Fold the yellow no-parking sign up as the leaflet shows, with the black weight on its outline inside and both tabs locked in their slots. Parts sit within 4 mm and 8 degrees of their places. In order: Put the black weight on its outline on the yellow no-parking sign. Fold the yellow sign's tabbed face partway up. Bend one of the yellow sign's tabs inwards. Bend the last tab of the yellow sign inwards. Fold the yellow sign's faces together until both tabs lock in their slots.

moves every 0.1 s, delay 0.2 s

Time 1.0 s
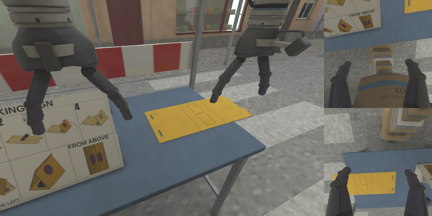C534 R550542329500600500404500472126t500426646i500574647e576479280 L465540299500600500596500528126t500575646i500426647e446482245

R499499498 L499499498
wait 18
B501500503
B505500512
B510499523
B515499534
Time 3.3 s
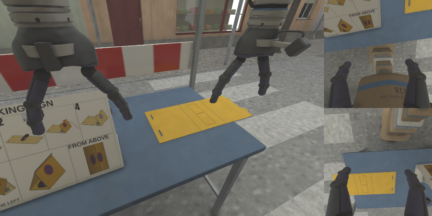C534 R549542329500600500404500472126t500426646i500574647e576479282 L465540299500600500596500528126t500575646i500426647e446482246

R499499500 B520500545
B524500554
B527500562
B530500570
B532500574
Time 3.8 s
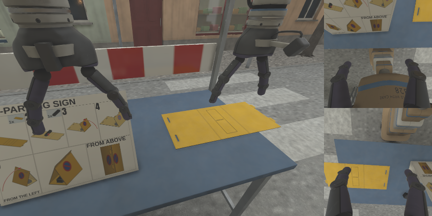C534 R549542329500600500404500472126t500426646i500574647e574479284 L465540299500600500596500528126t500575646i500426647e445482246

B534500578
B534500577
B534500577
B532500574
B530500568
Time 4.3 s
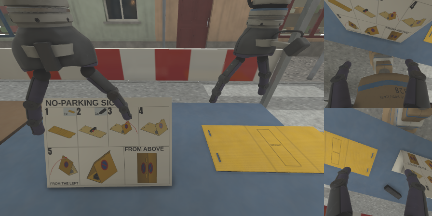C534 R549542329500600500404500472126t500426646i500574647e574479284 L465540299500600500596500528126t500575646i500426647e445482245

B528500563
B524500555
B519500546
B515499536
B511499524
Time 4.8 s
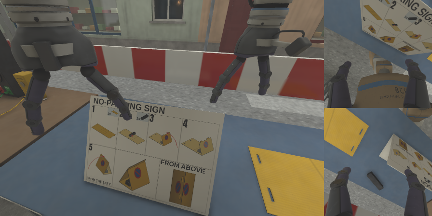C534 R550542329500600500404500472126t500426646i500574647e576479282 L465540299500600500596500528126t500575646i500426647e445482244

B506500512
hold
hold
hold
hold
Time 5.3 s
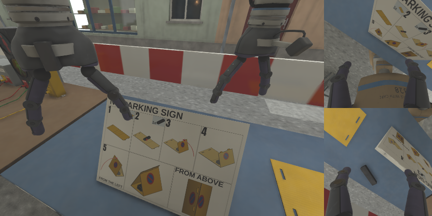C534 R550542329500600500404500472126t500426646i500574647e577479280 L466540299500600500596500528126t500575646i500426647e446482245

hold
hold
hold
R500500514502496501500t500506500i500493500 Lt500493500i500507500
R501503531504492502500t500512500i500488500 Lt500488500i500512500
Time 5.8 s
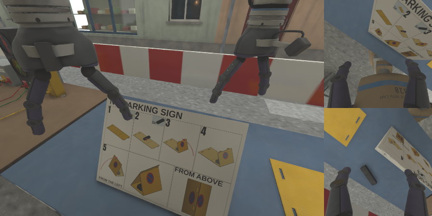C534 R550542329500600500404500472126t500426646i500574647e577479280 L465540299500600500596500528126t500575646i500426647e446482245

R501510544505490503500t500511500i500489500 Lt500489500i500511500
R502517549506488503500t500509499i500490499 Lt500491500i500511500
R503525550507488503500t500507500i500489500 Lt500493500i500511500
R502532545507488503500t500506500i500489500 Lt500495500i500511500
R502538540506489503500t500506500i500495500 Lt500495500i500511500
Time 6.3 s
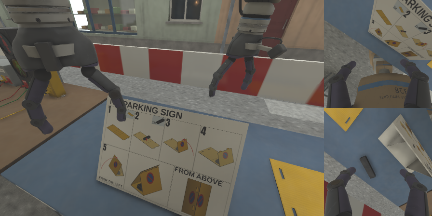C534 R550548349495600506410498457102t500440646i500558647e573487293 L465540299500600500596500528102t500560646i500441647e446482245

R501543537506490503500t500507500i500496500e510535532 Lt500494499i500511497
R501547533506491503500t500507500i500496500e513540532 Lt500493500i500511493
R502550528505492502500t500499500i500493500e513540527 Lt500492500i500512487
R501552524505492502500t500511500i500475498e511541524 Lt500492498i500512487
R500553521505493502500t500502500i500499500e509542521 Lt500492495i500511491
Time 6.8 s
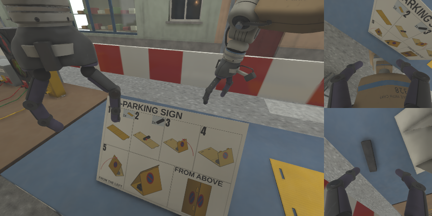C534 R551571370488598513420498440082t500450646i500549647e578505308 L465540299500600500596500528074t500550646i500460642e446482245

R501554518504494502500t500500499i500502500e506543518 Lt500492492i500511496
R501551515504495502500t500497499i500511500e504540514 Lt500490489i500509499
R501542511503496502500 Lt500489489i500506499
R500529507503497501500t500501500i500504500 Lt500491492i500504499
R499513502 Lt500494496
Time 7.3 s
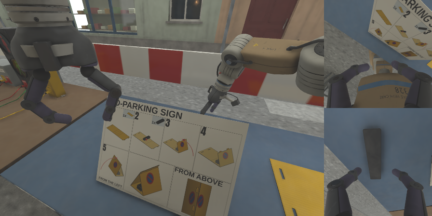C534 R552600381483597517428499431076t500452646i500544647e581525316 L465539299500600500596500528042t500535636i500477631e446482244

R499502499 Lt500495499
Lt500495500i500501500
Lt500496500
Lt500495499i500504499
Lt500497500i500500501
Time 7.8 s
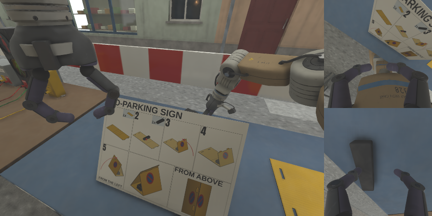C534 R552606383482597519429501429077t500453646i500547647e581527317 L465539299500600500596500528029t500524630i500479630e446482245

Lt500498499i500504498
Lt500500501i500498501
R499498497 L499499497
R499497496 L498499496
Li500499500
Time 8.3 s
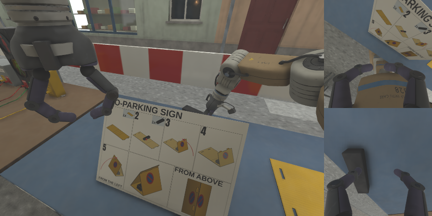C534 R552606382482597519429501429077t500453646i500547647e581527317 L465539299500600500596500528023t500521630i500481630e446482244

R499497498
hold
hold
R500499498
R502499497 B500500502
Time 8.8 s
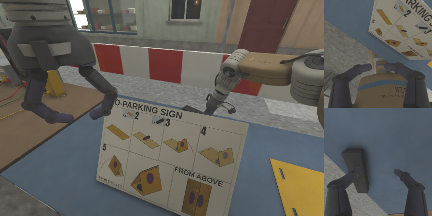C534 R551605382482597519429501429077t500453646i500547647e582526317 L465539298500600500596500528025t500521630i500480631e445481244

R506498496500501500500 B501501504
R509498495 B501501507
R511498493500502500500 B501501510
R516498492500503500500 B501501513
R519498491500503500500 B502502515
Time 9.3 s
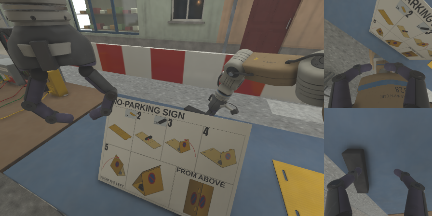C534 R555606381482597519428500431077t500453646i500547647e586526316 L465539298500600500596500528025t500521630i500480631e445481244

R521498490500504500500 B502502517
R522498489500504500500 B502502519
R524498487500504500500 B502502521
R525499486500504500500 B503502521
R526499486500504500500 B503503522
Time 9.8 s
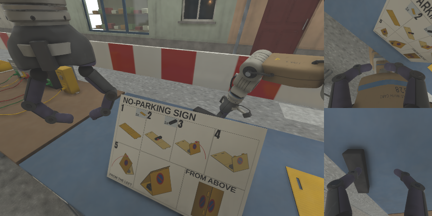C534 R567605376484597520423500436077t500453646i500547647e598526311 L465539298500600500596500528025t500521630i500480631e445481244

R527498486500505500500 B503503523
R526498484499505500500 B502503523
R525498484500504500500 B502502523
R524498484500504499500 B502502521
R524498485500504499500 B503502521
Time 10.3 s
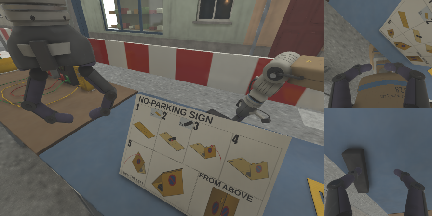C534 R582605369485596522418500443077t500453646i500547647e611527303 L465539298500600500596500528025t500521630i500480631e445481244

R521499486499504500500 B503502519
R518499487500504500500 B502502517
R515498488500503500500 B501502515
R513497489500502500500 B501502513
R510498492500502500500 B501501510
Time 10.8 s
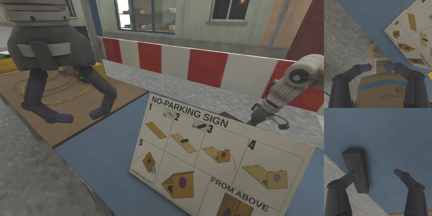C534 R593606362487597522414500449077t500453646i500547647e620529296 L465539298500600500596500528025t500521630i500480631e445481244

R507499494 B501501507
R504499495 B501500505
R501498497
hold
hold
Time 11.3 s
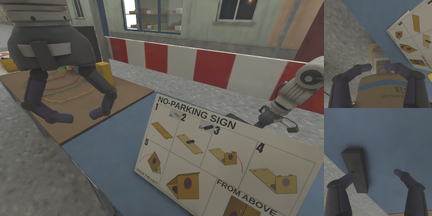C534 R597606360487597523413500450077t500453646i500547647e623531293 L465539298500600500596500528025t500521630i500480631e445481245

hold
R502499508502500501500
R505500518504499502500
R507501526506499503500
R507500530507499504500
R508500532508499504500
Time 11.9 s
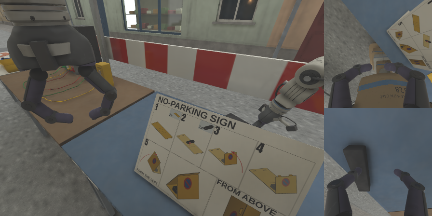C534 R598606365485595526414500450077t500453646i500547647e621531295 L465539298500600500596500528025t500521630i500480631e445481245

R508500532508499503500
R506500525506500503500
R504499516504500502500
R502499507
R500498501
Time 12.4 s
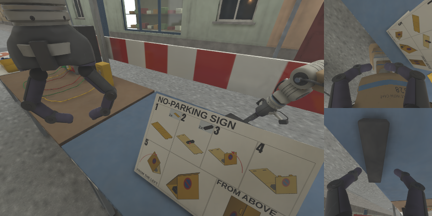C534 R602607382477591536414499448077t500453646i500547647e615533301 L465539298500600500596500528025t500521630i500480631e445481244

hold
R499498498501500500500
hold
hold
R499507499t500505498i500495497
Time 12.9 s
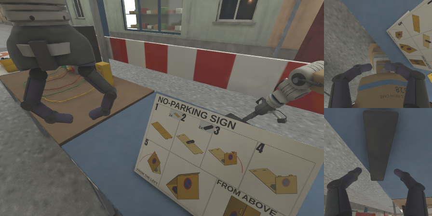C534 R603607383477590537415500448077t500453646i500547647e615534301 L465539298500600500596500528025t500521630i500480631e445481244

R498516499t500509500i500488499
R498519499t500503498i500496498
R499517498t500508499i500489499
R499511498t500500497i500499494
R499506498t500502493i500499493
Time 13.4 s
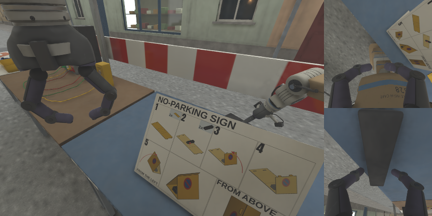C534 R602614383477590537415500448063t500459644i500539645e615537302 L465539298500600500596500528025t500521630i500480631e445481244

R499502498t500501493i500502493
R500500498t500502494i500499493
Rt500502496i500497493
R499499499i500496495
Rt500501498i500495497
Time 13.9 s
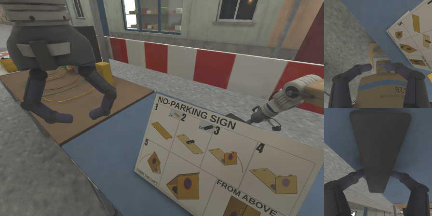C534 R602618383477590537415500448055t500463636i500535635e615539302 L465539298500600500596500528025t500521630i500480631e445481244

R499498498t500502497i500495499
Rt500503496i500499499
Rt500504497i500501500
Rt500503499
Rt500507500i500485494
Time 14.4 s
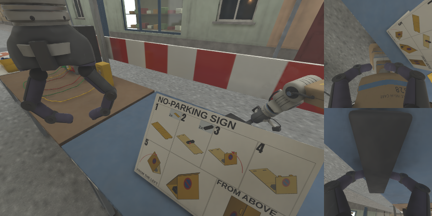C534 R602618383477590537415500448048t500467631i500532631e615539302 L465539298500600500596500528025t500521630i500480631e445481244

Rt500515497i500474487
R499495498t500520493i500468482
R499490498t500520492
R499482499t500521489i500469483
R499474498
R499465498
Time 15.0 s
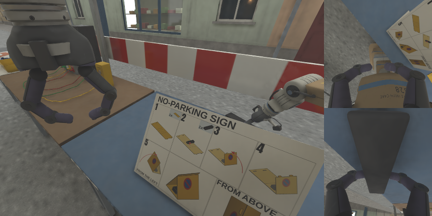C534 R602615383477590537415500448043t500468632i500528630e615537302 L465539298500600500596500528025t500521630i500480631e445481244

R499462498
R498467498
R499474498
R499485498
hold
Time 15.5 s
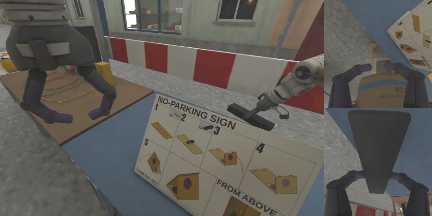C534 R602600383477590538415500448043t500469631i500528630e614531301 L465539298500600500596500528025t500521630i500480631e445481244

hold
hold
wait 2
B496497494
B489492483
B480487471
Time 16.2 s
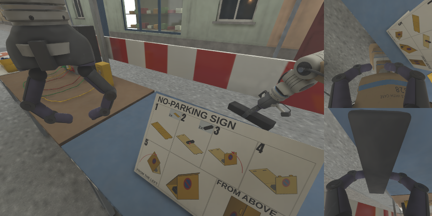C534 R602599383477590537415500448043t500469631i500528630e615530301 L465539298500600499596500528025t500521630i500480631e445481244

B473483461
B466478450
R499496498 B460475442
B455472436
B452470431
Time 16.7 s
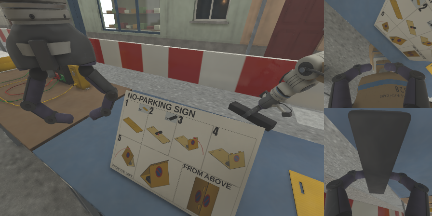C534 R603599383477590537415500448043t500469631i500528630e615530300 L465539298500600500596500528025t500521630i500480631e445481243

B450469428
B449469427
B450470429
B452471431
B457474438
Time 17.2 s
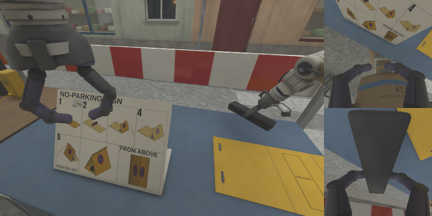C534 R602599383477590537415500448043t500469631i500528630e614530301 L464539298500600499596500528025t500521630i500480631e444481244

B462476444
Ri500470484 B469480454
B475483463
B483488475
B491494487
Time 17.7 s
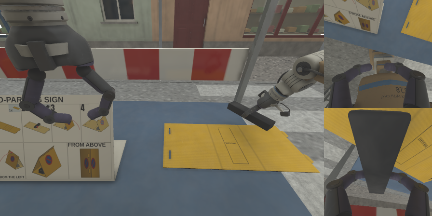C534 R602599383477590538415500448043t500469631i500528630e613530302 L464539298500600500596500528025t500521630i500480631e443481245

hold
hold
hold
hold
hold
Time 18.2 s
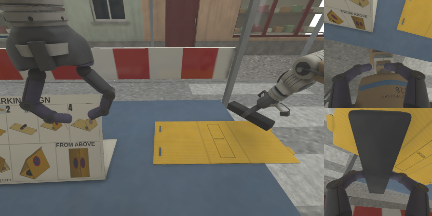C534 R602599383477590537415500448043t500469631i500528630e614530301 L464539298500600499596500528025t500521630i500480631e445481244

hold
hold
R486497492500504500500
R474498485500509500500
R464500480500514500500
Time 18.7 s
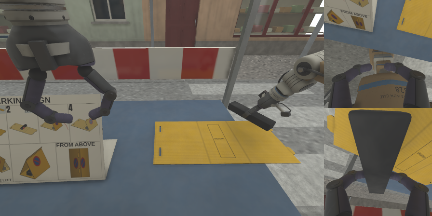C534 R600599382478590538413500450043t500469631i500528630e615530300 L465539298500600500596500528025t500521630i500480631e445481244

R457502478500516500500
R455507477500517500500
R458512478499517500500
R459518479499517501500e483500516
R463522481500517501500e479502519
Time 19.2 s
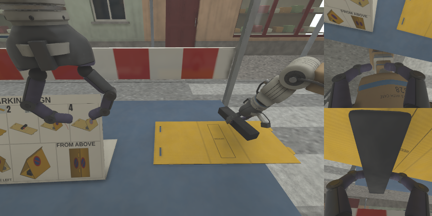C534 R579604372491590543403501478043t500469631i500528630e617533299 L465539298500600500596500528025t500521630i500480631e445481244

R474520485500513501500e481505517
R483514490499509501500e484503513
R491506494
R497500497500501500500
hold
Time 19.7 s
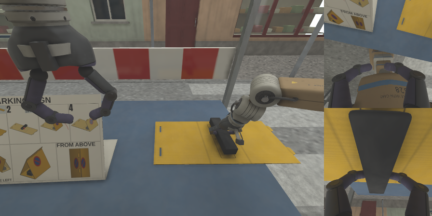C534 R567614366499590544400500499043t500469631i500528630e609534306 L465539298500600500596500528025t500521630i500480631e445481244

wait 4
R500496499
hold
R500496499500501500500
hold
hold
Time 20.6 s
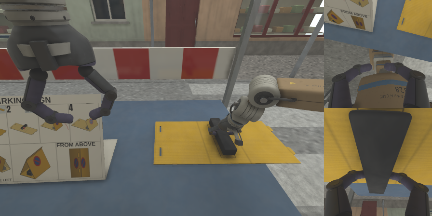C534 R567614366499590544400500499043t500469631i500528630e609534306 L465539298500600500596500528025t500521630i500480631e445481244

hold
R499499498
R499501498
R499502499
R499502499
R499501498
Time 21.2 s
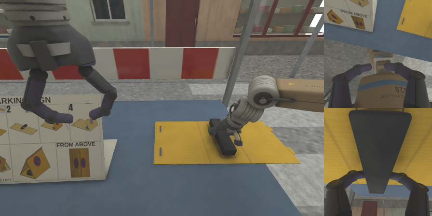C534 R567615366500590544400500499043t500469631i500528630e609535307 L465539298500600500596500528025t500521630i500480631e445481244

R500501498
R500500498
R499500498
R499502498
R500497498
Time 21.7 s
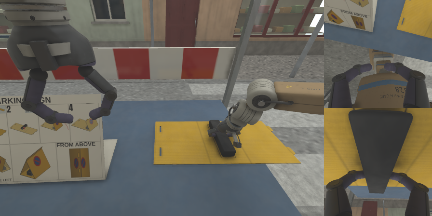C534 R567617366500590544400500499043t500469631i500529630e609535307 L465539298500600500596500528025t500521630i500480631e445481244

hold
hold
hold
hold
hold
R499498499t500517492i500474489
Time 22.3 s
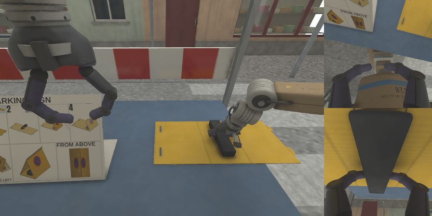C534 R567617366500590544400500499043t500469631i500529630e609535307 L465539298500600500596500528025t500521630i500480631e445481244

Rt500507497i500489497
Rt500499501i500500501
Rt500497504i500502500
Rt500497507i500504502
R500499499t500491511i500511510
Ri500511511
Rt500496502i500506506
Rt500501498i500500501
hold
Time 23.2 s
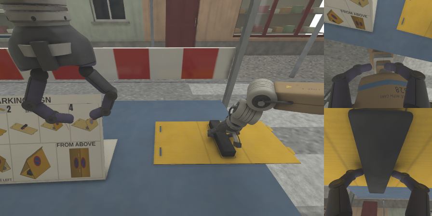C534 R567617366500590544400500499066t500458643i500541641e609536307 L465539298500600500596500528025t500521630i500480631e445481245

Rt500501499i500502503
R499492498t500496505i500504506
R499484498i500503505
R500475499
R499469499t500499501
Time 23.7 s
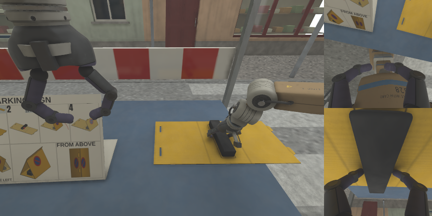C534 R567616366500590544400500499070t500457644i500544645e609534306 L465539298500600500596500528025t500521630i500480631e445481244

R494466497
R488465496t500503496i500495494e490480502
R477469493t500508492i500488484e482475505
R469474491t500511486e475470506
R478484493t500510492i500498500e480479504
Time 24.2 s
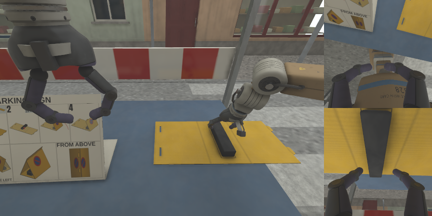C534 R564599365499590544400500499065t500458644i500540643e606524306 L465539298500600500596500528025t500521630i500480631e445481245

Rt500510497i500489500
R499498499t500497501i500499497
Rt500496498
Rt500498496i500504499
Rt500501497i500502499
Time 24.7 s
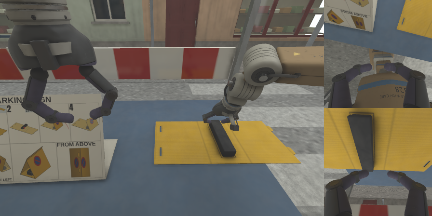C534 R556594363500590544400500499043t500468635i500528633e601519307 L465539298500600500596500528025t500521630i500480631e446481244

Rt500501498
hold
hold
R499499498
hold
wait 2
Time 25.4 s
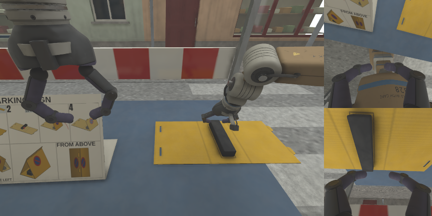C534 R556594363500590544400500499047t500468630i500531631e601519307 L465539298500600500596500528025t500521630i500480631e446481244

B500498499
B498493498
B496484495
B494475492
B491467489
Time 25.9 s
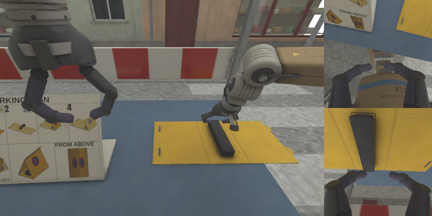C534 R557594363500590544400500499047t500468630i500531631e602519307 L465539298500600500596500528025t500521630i500480631e447481244

B489461487
B488454485
B487449483
B486446482
B485444481
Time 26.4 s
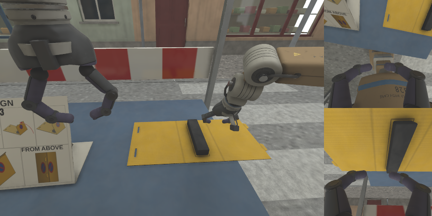C534 R556594363500590544400500499047t500468630i500531631e602519307 L465539298500600500596500528025t500521630i500480631e446481244

B485443481
B485443481
R499498499 B486446482
B486449483
B488454485
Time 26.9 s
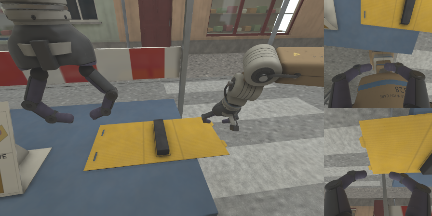C534 R556594363499590544400500499047t500468630i500531631e601519307 L465539298500600500596500528025t500521630i500480631e445481244

B489460487
B491466489
B494475491
B496484494
B498493498
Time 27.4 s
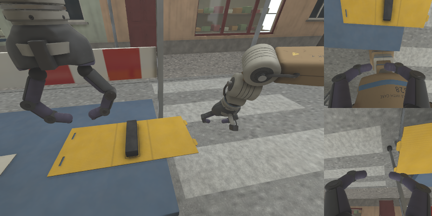C534 R555594363499590544400500499047t500468630i500531631e600519307 L464539298500600500596501528025t500521630i500480631e444481244

hold
hold
hold
hold
R498499500500490497500 L486500505502500500500
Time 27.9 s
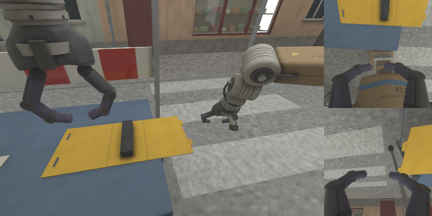C534 R556594363500590544400500499047t500468630i500531631e601519307 L465539298500600500596500528025t500521630i500480631e446481244

R494499502501479494500 L470501512503501500500e479497501
R491500504502471492500 L458505516504501500500
R490501504502466491500 L452508519505502501500
R490502504503463491500 L451513521505502501500
R491502504505463491500 L453517521505501501500
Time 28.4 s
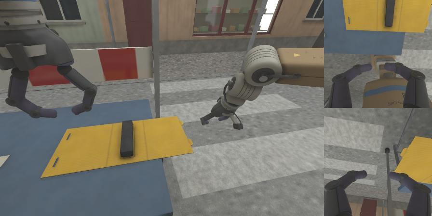C534 R553595365492590544409511460047t500468630i500531631e602520307 L449542306500600505597499526025t500521630i500480631e434481245

R491502504506464491500e504501498 L455522519505501501500
R491503503507464491500 L456526518506502501500e462515513
R490503503508463491500 L458531518506502501500
R491504502509464491500 L461534516505501501500
R492505502510465491500 L465537515505501501500e468523512
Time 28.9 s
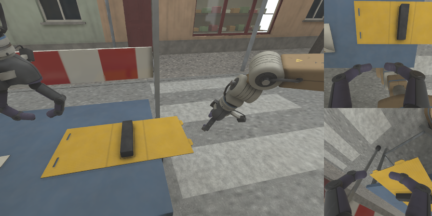C534 R548597368477588543458531414047t500468630i500531631e606522306 L425555318499599514597498523025t500521630i500480631e414487251

R492506502511465492500 L467540514505501501500e466529514
R491506502512464492500 L468544513505501500500e467534514
R491506501514465492500e504512501 L471545511504501500500e472534512
R492508501515465492500e505514501 L474547510504501501500e476533511
R492508501515466492500 L476547509504501501500e478535510
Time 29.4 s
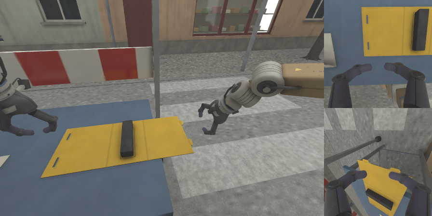C534 R543601369463583541523551417047t500468630i500531631e609526305 L407578326499598521598497521025t500521630i500480631e397502256

R492508500517466492500 L478549508504501501500e482536510
R492509500518466493500e503515502 L479550508504501500500e486535509
R492509500518467493500e502516502 L482549507504501500500e488537509
R492511499519467493500 L484550506e490539508
R492511500521468493500e499514503 L487540505503500501500
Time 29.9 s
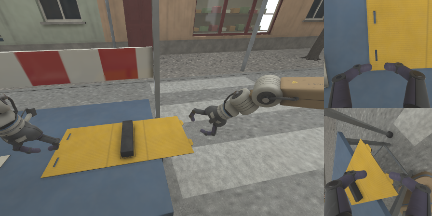C534 R538607370449578538571562466047t500468630i500531631e610533305 L395606331498596526598497519025t500521630i500480631e387521260

R492511499522469493500e499515503 L492527503
R493512498522469493500 L497513500
R493512498521472495500
R493513498516479498500
R494511498510488501500 L500498499
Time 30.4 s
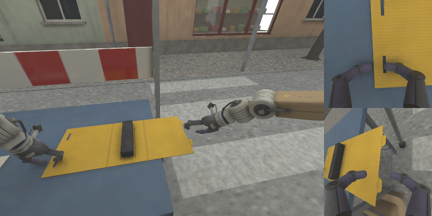C534 R534614370438570534578552535047t500468630i500531631e610539306 L391619333497596529598497519025t500521630i500480631e385530262

R496506498505494501500
hold
hold
hold
hold
hold
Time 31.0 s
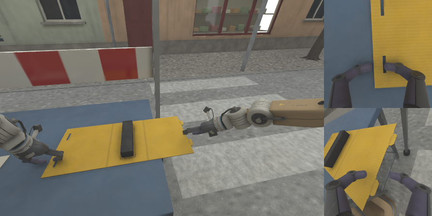C534 R532617370433567533573549548047t500468630i500531631e610542307 L391619333497596529598497519025t500521630i500480631e385530262

L501498500
hold
L501498499
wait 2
L499502498
R500499499 L499505498
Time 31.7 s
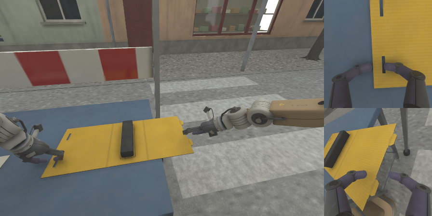C534 R532617370433567533573549548047t500468630i500531631e610542307 L392619333497596529598497519025t500521630i500480631e386530262

L498506497
L499505497501501499500
hold
L499500498500500500500
hold
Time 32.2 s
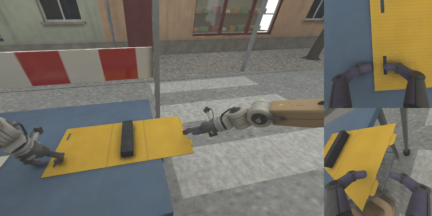C534 R532618370433567533573549548047t500468630i500531631e610542307 L391621333498595530598496518025t500521630i500480631e385531262

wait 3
L500500499
hold
hold
L499501499
hold
hold
Lt500495500i500505500
hold
L499500498i500505500
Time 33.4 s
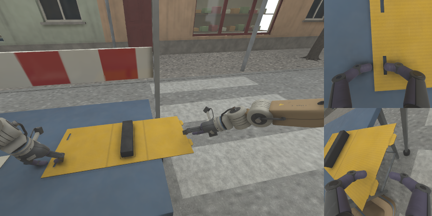C534 R532618370433567533573549548047t500468630i500531631e609542307 L391622333498596529598496518023t500520629i500480631e385532262

Lt500502501i500505500
Lt500502500i500501499
Lt500499499i500503498
Lt500496498i500506496
L500500499i500507496
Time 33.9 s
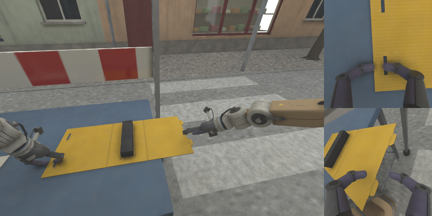C534 R532618370433567533573549548047t500468630i500531631e610542307 L391622333498596529598496518017t500518629i500485630e385532262

hold
Lt500495498i500508496
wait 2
R495506498
R490513497
R483512496
R477507494
R473502493
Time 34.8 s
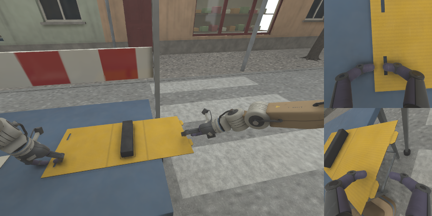C534 R529622369433567533573549548047t500468630i500531631e606545309 L391622333498596529598496518017t500518629i500485630e385532262

R473496494500501499500
R479484496501503496500
R485472497502505493500
R488461498501505493500e488469504 Le502502502
R488454497e491469501
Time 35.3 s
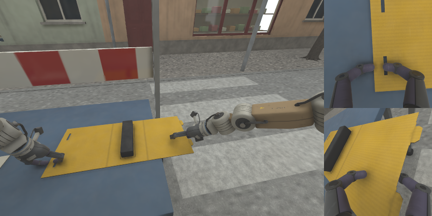C534 R516619367437569535576546546047t500468630i500532631e600541313 L391622333498596529598496518017t500518629i500485630e385532262

R486453496500499501500e494475499
R482454495499497504500
R476456494499496505500i500497499
R472459493499495505500
R467462492499495506500i500496499
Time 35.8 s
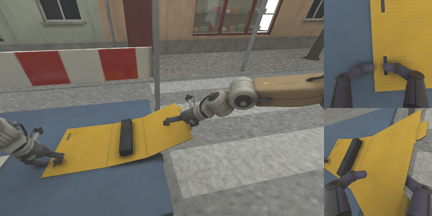C534 R509596366438570536577545545049t500468630i500534631e597528312 L391622333498596529598496518017t500518629i500485630e385532262

R464467491499496506500i500495499
R461473490499496506500
R458477490499496506500i500495499
R456483490499496505500
R455488489500497505500i500495499
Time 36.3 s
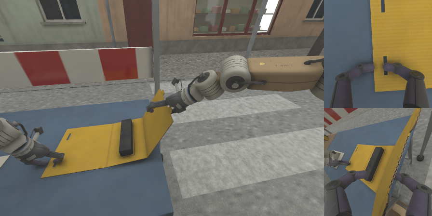C534 R489579361428563529568554550048t500468630i500533631e587523315 L391622333498596529598496518017t500518629i500485630e385532262

R455495489500497506500e467504507
R456501489499497506500i500496499
R461504491499497504500
R469507493500498502500
R480505494i500499500
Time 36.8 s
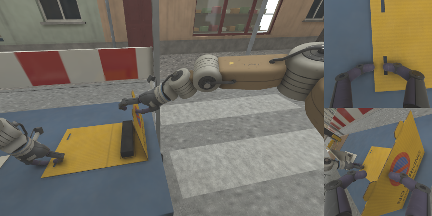C534 R465576356421557523559561553045t500468630i500530630e570525318 L391622333498596529598496518017t500518629i500485630e385532262

R490503496
R506496500i500500501
R522490503500501500500i500501501
R535488506501502498500
R543490508501503496500i500502501
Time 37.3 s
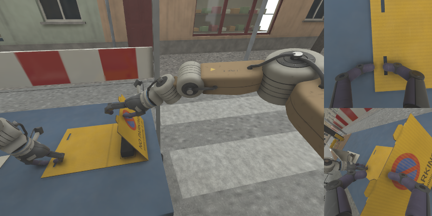C534 R460577355420556522558561554044t500468630i500529630e569526318 L392622333498596529598496518017t500518629i500485630e385532262

R545494509501503495500
R545499509500503495500i500502500
R545505508500503495500
R545510508501503495500
R542516508501503495500i500501500
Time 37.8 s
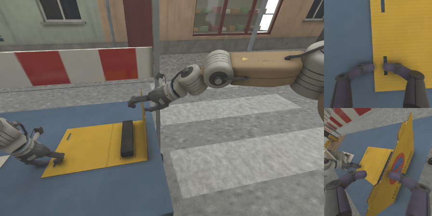C534 R483575360426561527565556551047t500468630i500531631e586522315 L391622333498596529598496518017t500518629i500485630e385532262

R540519508501504495500e519504494
R538516507501503495500i500499500
R535507505501502496500i500499500
R530491502500500499500
R526477498499498503500
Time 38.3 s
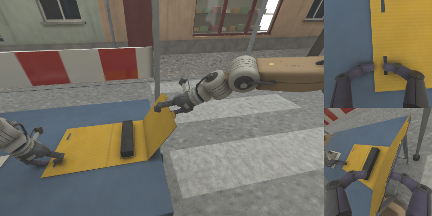C534 R505583365433566533572549548047t500468630i500532631e599524310 L391622333498596529598496518017t500518629i500485630e385531262

R520475490498495507500
R515479484498492511500
R508486485499493510500
R505491489499495507500
R502495493499497504500
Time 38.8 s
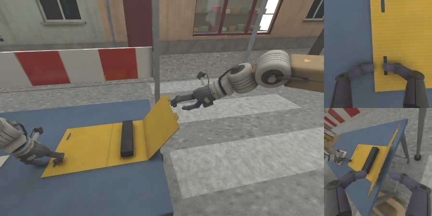C534 R516574361423559526562558552047t500468630i500531631e612526303 L391622333498596529598496518017t500518629i500485630e385532262

hold
hold
hold
Rt500504502i500499502
Rt500518509i500495511
Rt500537512i500491521
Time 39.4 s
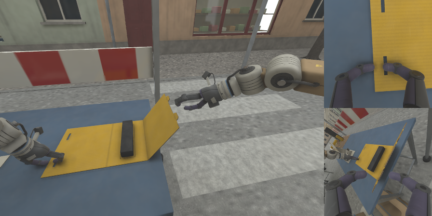C534 R517572359420555523558562554046t500468630i500531631e614528302 L391622333498596529598496518017t500518629i500485630e385532262

Rt500551505i500481520
Rt500553491i500480513
Rt500535488
hold
Rt500510493i500487499
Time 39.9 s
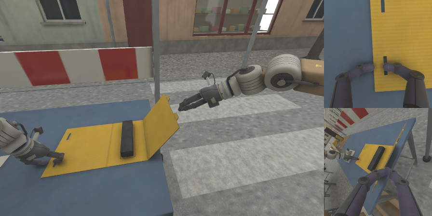C534 R517572359420555523558562554000t500520644i500529657e614528302 L391622333498596529598496518017t500518629i500485630e385532262

Rt500503496i500474491
Rt500490501i500474474
Rt500480501i500478458
Rt500483501i500487457
Rt500485503i500488466
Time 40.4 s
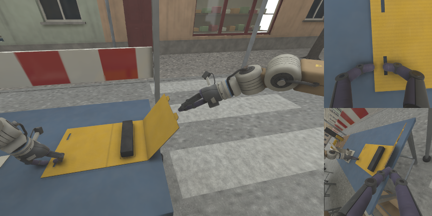C534 R517572359420555523558562554000t500517643i500525649e614528302 L391622333498596529598496518017t500518629i500485630e385532262

Rt500492501
Rt500496501i500501495
hold
R496503498
R490510497500500499500i500499499
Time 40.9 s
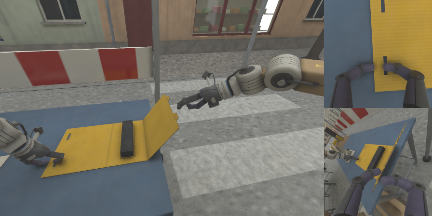C534 R517572359420555523558562554000t500498645i500513610e614528302 L391622333498596529598496518017t500518629i500485630e385532262

R487515496t500501500
R488517497501501499500
R490516497501501499500t500501501
R491514497501501498500t500501501i500499499
R491512497501502497500
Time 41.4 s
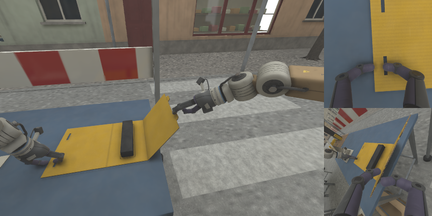C534 R512579358421556524559560554000t500499645i500512609e610530305 L391622333498596529598496518017t500518629i500485630e385532262

R491509497501503496500
R492506498501505493500e486490507
R494502499502508489500e481481507
R497499500502510486500
R498498500503510485500t500503499i500499502
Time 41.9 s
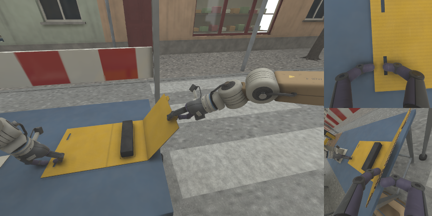C534 R508585358428563529567554551000t500498647i500512607e604526308 L391622333498596529598497518017t500518629i500485630e385532262

R497498501503510484500t500505498
R497499501503511484500t500506497
R497499502503511485500t500508496
R497499501503510485500i500497501
R497500501503510485500t500509496i500496500
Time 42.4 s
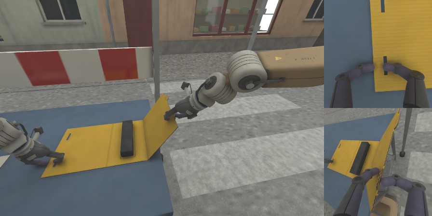C534 R507585359453576544587531539001t500495648i500513609e588514311 L391622333498596529598496518017t500518629i500485630e385532263

R497500502503510485500t500510496
R498500502502510487500t500511495
R498499500502508490500t500510495i500496499
R500496500t500506497
R502494501500499502500t500500501
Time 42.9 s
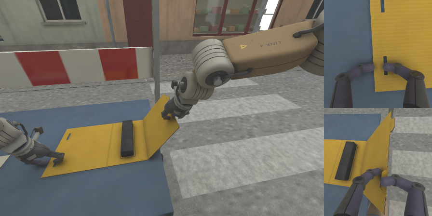C534 R507585360480582553597507525000t500502645i500511609e568506310 L391622333498596529598496518017t500518629i500485630e385532263

R503493507498494508500t500495503
R502492516497492512500t500494503
R501493520498491513500i500501500
R500495516498492512500i500502500
R500497509499494508500
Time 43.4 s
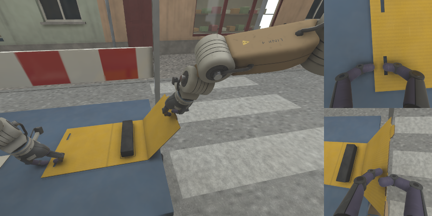C534 R507582365469581550594517531000t500501646i500509608e579510311 L391622333498596529598496518017t500518629i500485630e385532262

R500498503500497504500
R500498500
hold
hold
hold
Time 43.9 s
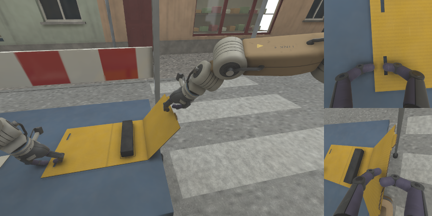C534 R506581368457578546589527537000t500500646i500511608e584514312 L391622333498596529598496518017t500518629i500485630e385532262

hold
hold
R502499499
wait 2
R500499498
hold
R500499500500500501500
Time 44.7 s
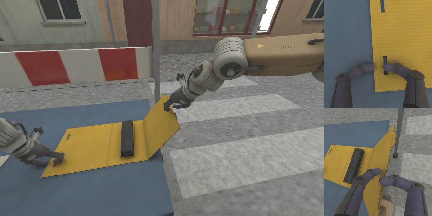C534 R507581368457578546589527537000t500500646i500511608e585514312 L391622333498596529598496518017t500518629i500485630e385532262

R500499507499496506500
R501500515498493511500
R502501519497491513500
R501500519498491514500
R500500518498491514500
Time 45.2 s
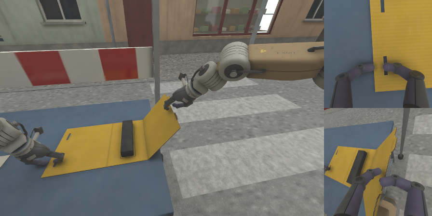C534 R506582374444573539581539543000t500500646i500511608e590520313 L391622333498596529598496518017t500518629i500485630e385532262

R501500519498490514500
R500501520498490514500
R499502523498491513500
R497502523498494510500
R495503520
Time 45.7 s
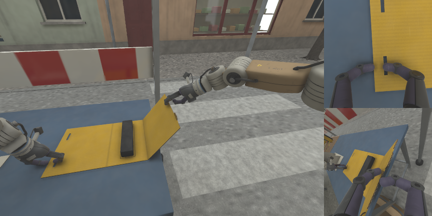C534 R505583385422558524560559554000t500500646i500511608e588532316 L391622333498596529598496518017t500518629i500485630e385532262

R492506513501501499500
R491507506502505494500
R493504502503508489500
R495500500503510486500
R497498500503511484500
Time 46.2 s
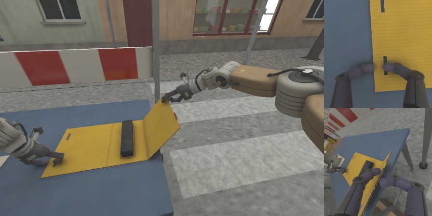C534 R502586392425560527564556552000t500498647i500511607e578534319 L391622333498596529598496518017t500518629i500485630e385532262

R498498500503511484500t500504498i500499502
R498499500503511485500
R498499500503511485500t500507497
R498499500503511485500t500508497
R497499501503511485500t500508496
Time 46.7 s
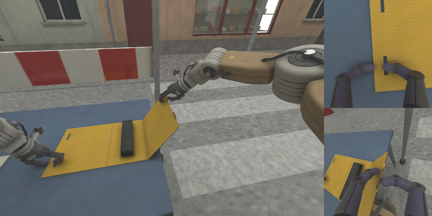C534 R501586393450575543585534540001t500495648i500513609e570524318 L391622333498596529598496518017t500518629i500485630e385532263

R498500501503510485500t500510496i500496500
R498500500503510485500t500511495
R499499500502509487500t500511495
R500498498502507491500i500497499
R503496496501501498500t500501500
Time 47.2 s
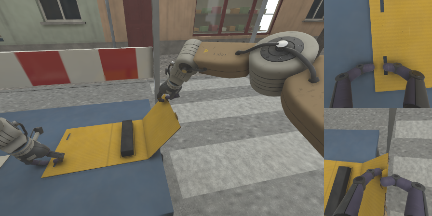C534 R501586395478582552596510526000t500504644i500511609e552520314 L391622333498596529598496518017t500519629i500485630e385532262

R506493493499496505500t500495502
R510492486498494510500t500494503
R511492479498492513500i500501500
R508494478498491513500
R505496482498492511500e537509502
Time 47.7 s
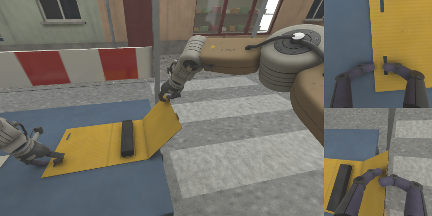C534 R504583389467580550593519532000t500501646i500510608e566517315 L392622333498596529598496518017t500519629i500485630e385531262

R502498490498495506500i500501500
R502498496
hold
hold
hold
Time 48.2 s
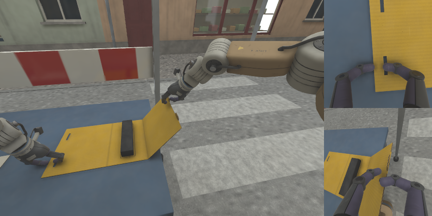C534 R504582385455577545588529538000t500500646i500511609e577519315 L391622333498596529598496518017t500519629i500485630e385532262

R504497497498498504500
R508495496497495508500
R512493495496492512500
R513493494495491514500
R515493494494491514500
R515495494494490514500
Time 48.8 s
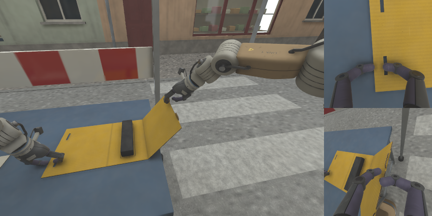C534 R508580383442573537580542543000t500500646i500511609e588523314 L391622333498596529598496518017t500519629i500485630e385532262

R516501493494490515500
R517508493494491515500
R518512493495491515500
R517515492495490514500
R511519489495491512500
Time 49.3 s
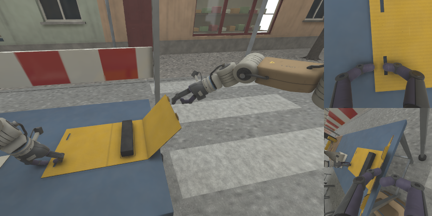C534 R516581379419557517557566549000t500500646i500511609e598534313 L391622333498596529598496518017t500519629i500485630e385532262

R504524486496493510500
R492525483498496506500
R483521483
R478507486500501500500
R476492490500501499500
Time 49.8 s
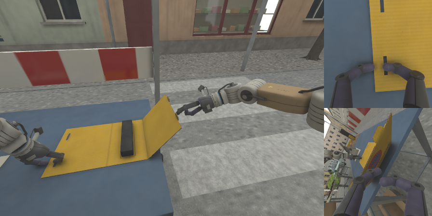C534 R517593373410543503538577550000t500500646i500511609e599546313 L391622333498596529598496518017t500518629i500485630e385532262

R473482492501502497500 L500497498500500502500
R470477492501502496500 L501493499499500504500
R464475490501502495500 L501486499499501507500
R461478490501503495500 L502481499499501509500
R458483489501503495500 L504477499498500511500
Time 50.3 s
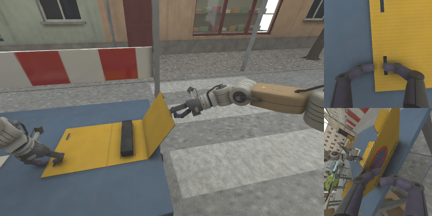C534 R503587368412546506543575550000t500500646i500511609e596540315 L391620333494596528598500519017t500518630i500485630e387529263

R456487489501503495500 L506474500497500513500
R454493489502503495500t500499500 L507472501497500514500
R456498489502502496500 L509471501497500515500
R465502491501502497500 L510473501497500515500
R475503493500502498500t500498501 L512474501497500514500
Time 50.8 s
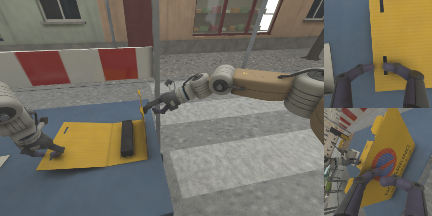C534 R479581363417554512552570549000t500501646i500511609e580535319 L393608333473593524596523518017t500518630i500485630e400520269

R484503494 L513473501497500514500
R492501496 L514475501497500514500
R496500498501500500500t500497501 L516476502497501514500
L516477502497501514500e549500508
Rt500497502 L514483501498500511500e542502505
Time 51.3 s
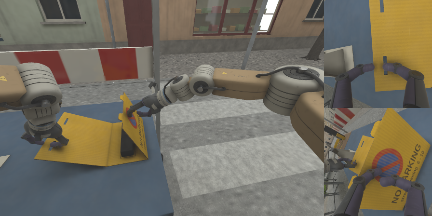C534 R469583361419556513555568548000t500501645i500511609e573535319 L399594334449584518586549516017t500518630i500485631e420516275

L510487501499500508500i500506498
L506493500t500499499i500502499
Lt500501500i500499500
L498500499502501496500t500504500i500497500
L495502500503502491500t500506501i500495500
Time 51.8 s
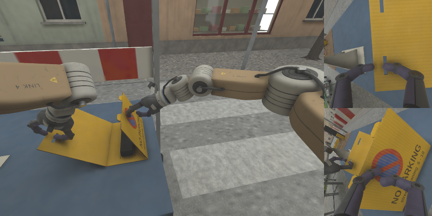C534 R468583361419556514555568549000t500500646i500511609e573535319 L403587335437576516577562514017t500518630i500484631e433516276

L493504499504503487500t500511500i500487500
L492505500505504485500
Rt500499500 L492506500506503484500
L492507500506503484500
L492508501505504484500
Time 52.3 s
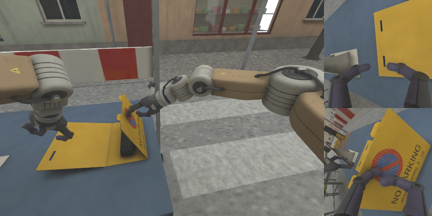C534 R468583361419556514555568549000t500500647i500511609e573535319 L401590336454585525589544513040t500529630i500473631e414511271

L492509501505504485500
L492510501506503485500
Rt500499501 L492510501506503484500
L492510500505504484500
L493510501505504484500
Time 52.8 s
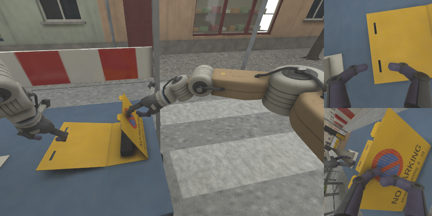C534 R468583361419556514555568549000t500500646i500511609e573535319 L398595338481591536598516511043t500530630i500471631e393514262

L493511501506504485500
L492511501506503485500
L493512501506503484500
L492512501506504484500
L492511501506504485500
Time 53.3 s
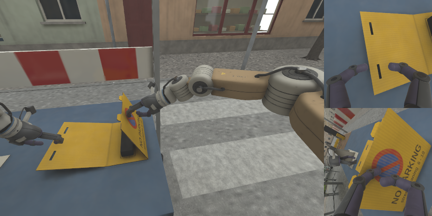C534 R469583361419556514555568549000t500500646i500511609e573535320 L394602340510589545599486505043t500530630i500471631e379525253

L493511501505503485500
L495509501504502488500
Rt500499500 L497505500504502492500
L499501499
L500499499501500499500
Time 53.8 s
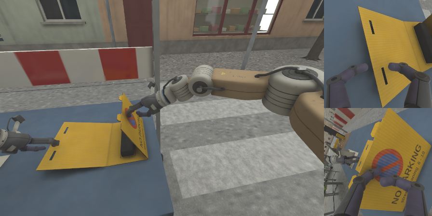C534 R469583361419557514555568549000t500500646i500511609e573535320 L391608341535578551592461497043t500530630i500471631e374535249

hold
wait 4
Rt500499501 L502498499
hold
hold
Rt500498501
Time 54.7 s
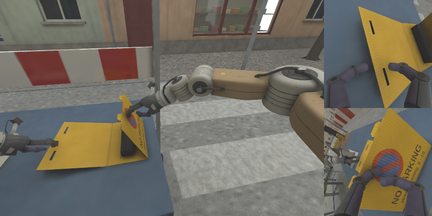C534 R469583361419556514555568549000t500500646i500511609e573535320 L391608341537577552591459496043t500530630i500471631e373536249

hold
L503502499
L506508500
L511510502499500500500
L517507504
L520499503
L517489501501500499500
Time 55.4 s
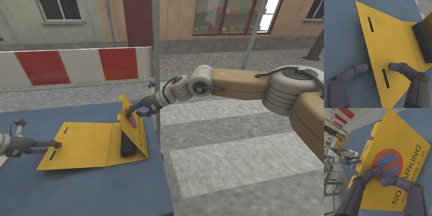C534 R469583361419557514555568549000t500500646i500511609e573535320 L394612342537577552591459496043t500530630i500471631e375538252

Rt500499501 L514478501502501499500
L511470501503501498500
L513463501504502497500
L518457501504503496500i500501500
L522457502504503496500
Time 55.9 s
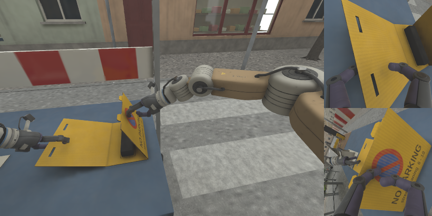C534 R469583361419556514555568549000t500500646i500511609e573535320 L402603344539575554590457494043t500530630i500470631e374533250

L527456503505504495500
L531460504505504495500i500502499
Rt500499500 L534464505505504495500
L538467506504505494500
L542470506503505494500i500503498
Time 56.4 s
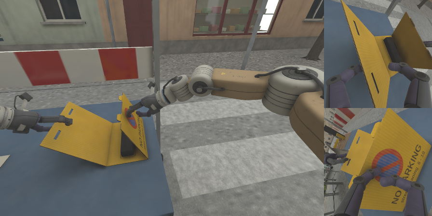C534 R469583361419556514555568549000t500500647i500511609e573535320 L416581346549566557586451484044t500530630i500470631e375527249

L543476507503504495500
L546480507502504495500
L548485508501503496500i500503499
L549491509
L545497508e524496521
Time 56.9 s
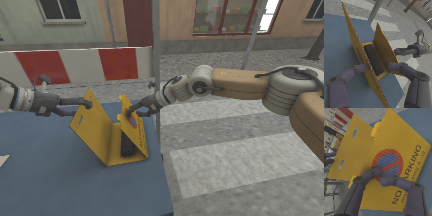C534 R469583361419556514555568549000t500500646i500511609e573535320 L439568350559558556579444475043t500530630i500471630e382524257

L539501506
L529502504i500502500
L520502502
L511500501
L505499500
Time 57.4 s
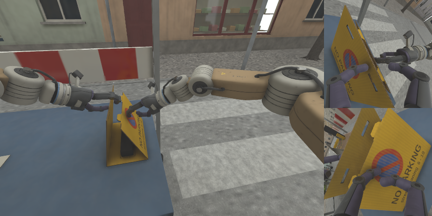C534 R468583361419556514555568549000t500500646i500511609e573535319 L459568354560558555578443475042t500530630i500472630e391523265

hold
Li500501501
hold
Li500500501
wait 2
Li500499500
L499499499
hold
Li500499500
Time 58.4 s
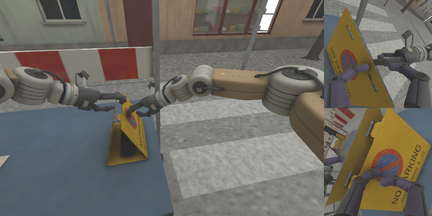C534 R468583361419556514555568549000t500500646i500511609e573535320 L461568355560558556578443475041t500530630i500472630e392523265

hold
Li500499501
Li500499501
L502499499
L504500500
L506500500
Rt500500501 L506500500
L505500499
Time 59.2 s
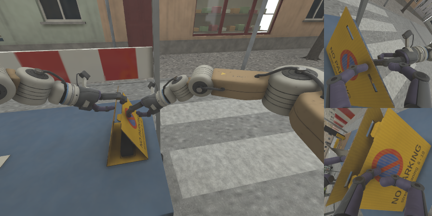C534 R468583361419556514555568549000t500500646i500511609e573535320 L462569355560558556578443475043t500530630i500471631e393524266

L505500499
L505500499
Rt500499500 L505500500
L505500500
L505500500
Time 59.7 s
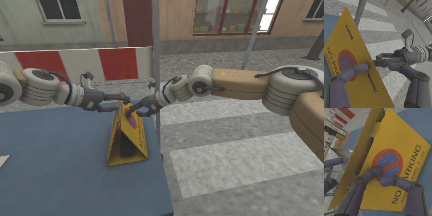C534 R468583361419556514555568549000t500500647i500511609e573535320 L464569356560558555578443475043t500530630i500470631e394524267

Rt500499500 L506500500
L506500499i500501499
L505501499
L500499498
L499498498
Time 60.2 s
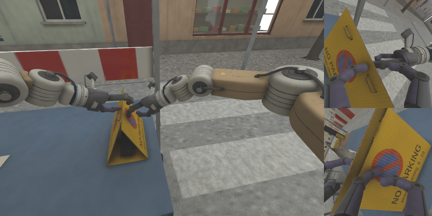C534 R469583361419556514555568549000t500500646i500511609e573535320 L467570356560558556578443475044t500530630i500470630e396524268

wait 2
Rt500501500
Rt500501500
R501498499 L499498498
R504497499 L497497498
R508495500t500499500 L494493497
R516491502 L488488496
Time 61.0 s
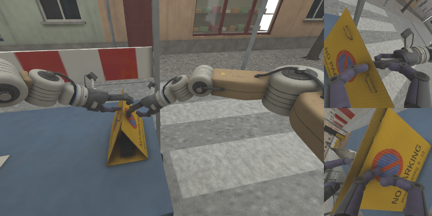C534 R469583361419556513555568549000t500501646i500511609e573535319 L466570356560558556578443475042t500530630i500471630e395524268

R523487503 L482484494t500504503i500492507
R529484502 L475483491t500509511i500482516
R533482501 L470484488t500520516
R537479498 L466487483t500517512i500487509
R540477496 L463491479i500494503
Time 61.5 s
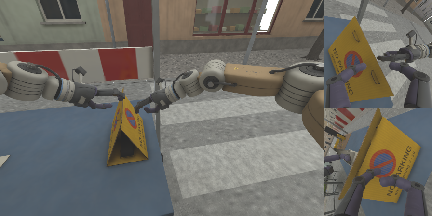C534 R480578363418556514555568549000t500500646i500511609e584531317 L456563353560557556578443475062t500537638i500458642e388521261

R540477494 L462493478
R538477494 L463494479
R529483496 L472495484
R519488497 L481497490
R509494498 L492498495
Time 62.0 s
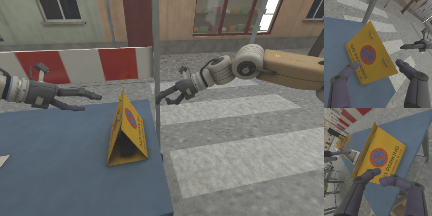C534 R501566361418556514555568549000t500500646i500511609e601527311 L437559343560557556578443475085t500551646i500449647e376521248

hold
R500499499
hold
L500499498
hold
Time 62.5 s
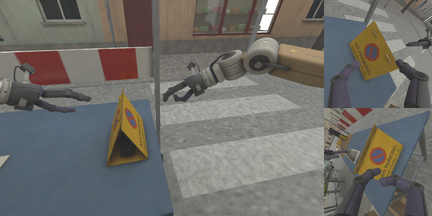C534 R504564361419556514555568549000t500500646i500511609e602526309 L434559342560558556578443475085t500551646i500449647e375521247

hold
R499498499
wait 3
Rt500494502i500502506
Rt500474507i500513525
Rt500449506i500539538
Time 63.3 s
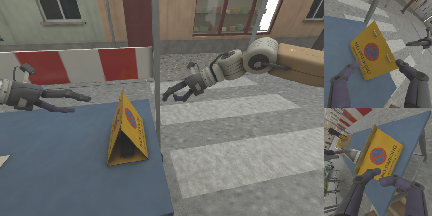C534 R504564361419556514555568549000t500498647i500511610e602526310 L433559342560558556578443475085t500551646i500449647e375521247

Rt500438498i500556530
Rt500453493i500548512
Rt500475493i500527500
Ri500510498
hold
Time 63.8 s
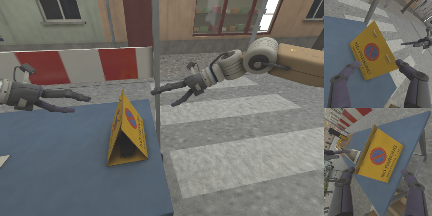C534 R504564361419556514555568549125t500428647i500570648e602526310 L433559342560558556578443475085t500551646i500449647e375521247

hold
hold
hold
hold
hold
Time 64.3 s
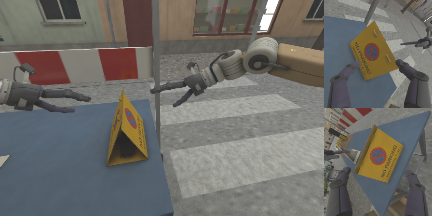C534 R504564361419556514555568549126t500426646i500574647e602526310 L433559342560558556578443475085t500551646i500449647e375521247

hold
hold
hold
hold
hold
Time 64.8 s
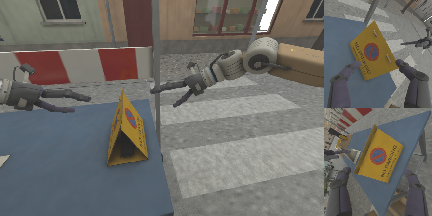C534 R504564361419556514555568549126t500426646i500574647e602526310 L433559342560558556578443475085t500551646i500449647e375521247

hold
hold
hold
hold
hold
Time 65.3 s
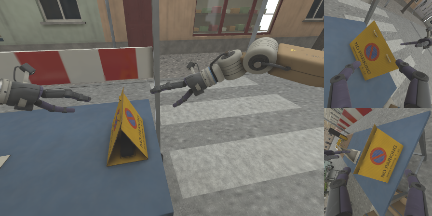C534 R504564361419556514555568549126t500426646i500574647e602526310 L433559342560558556578443475085t500551646i500449647e375521247

done
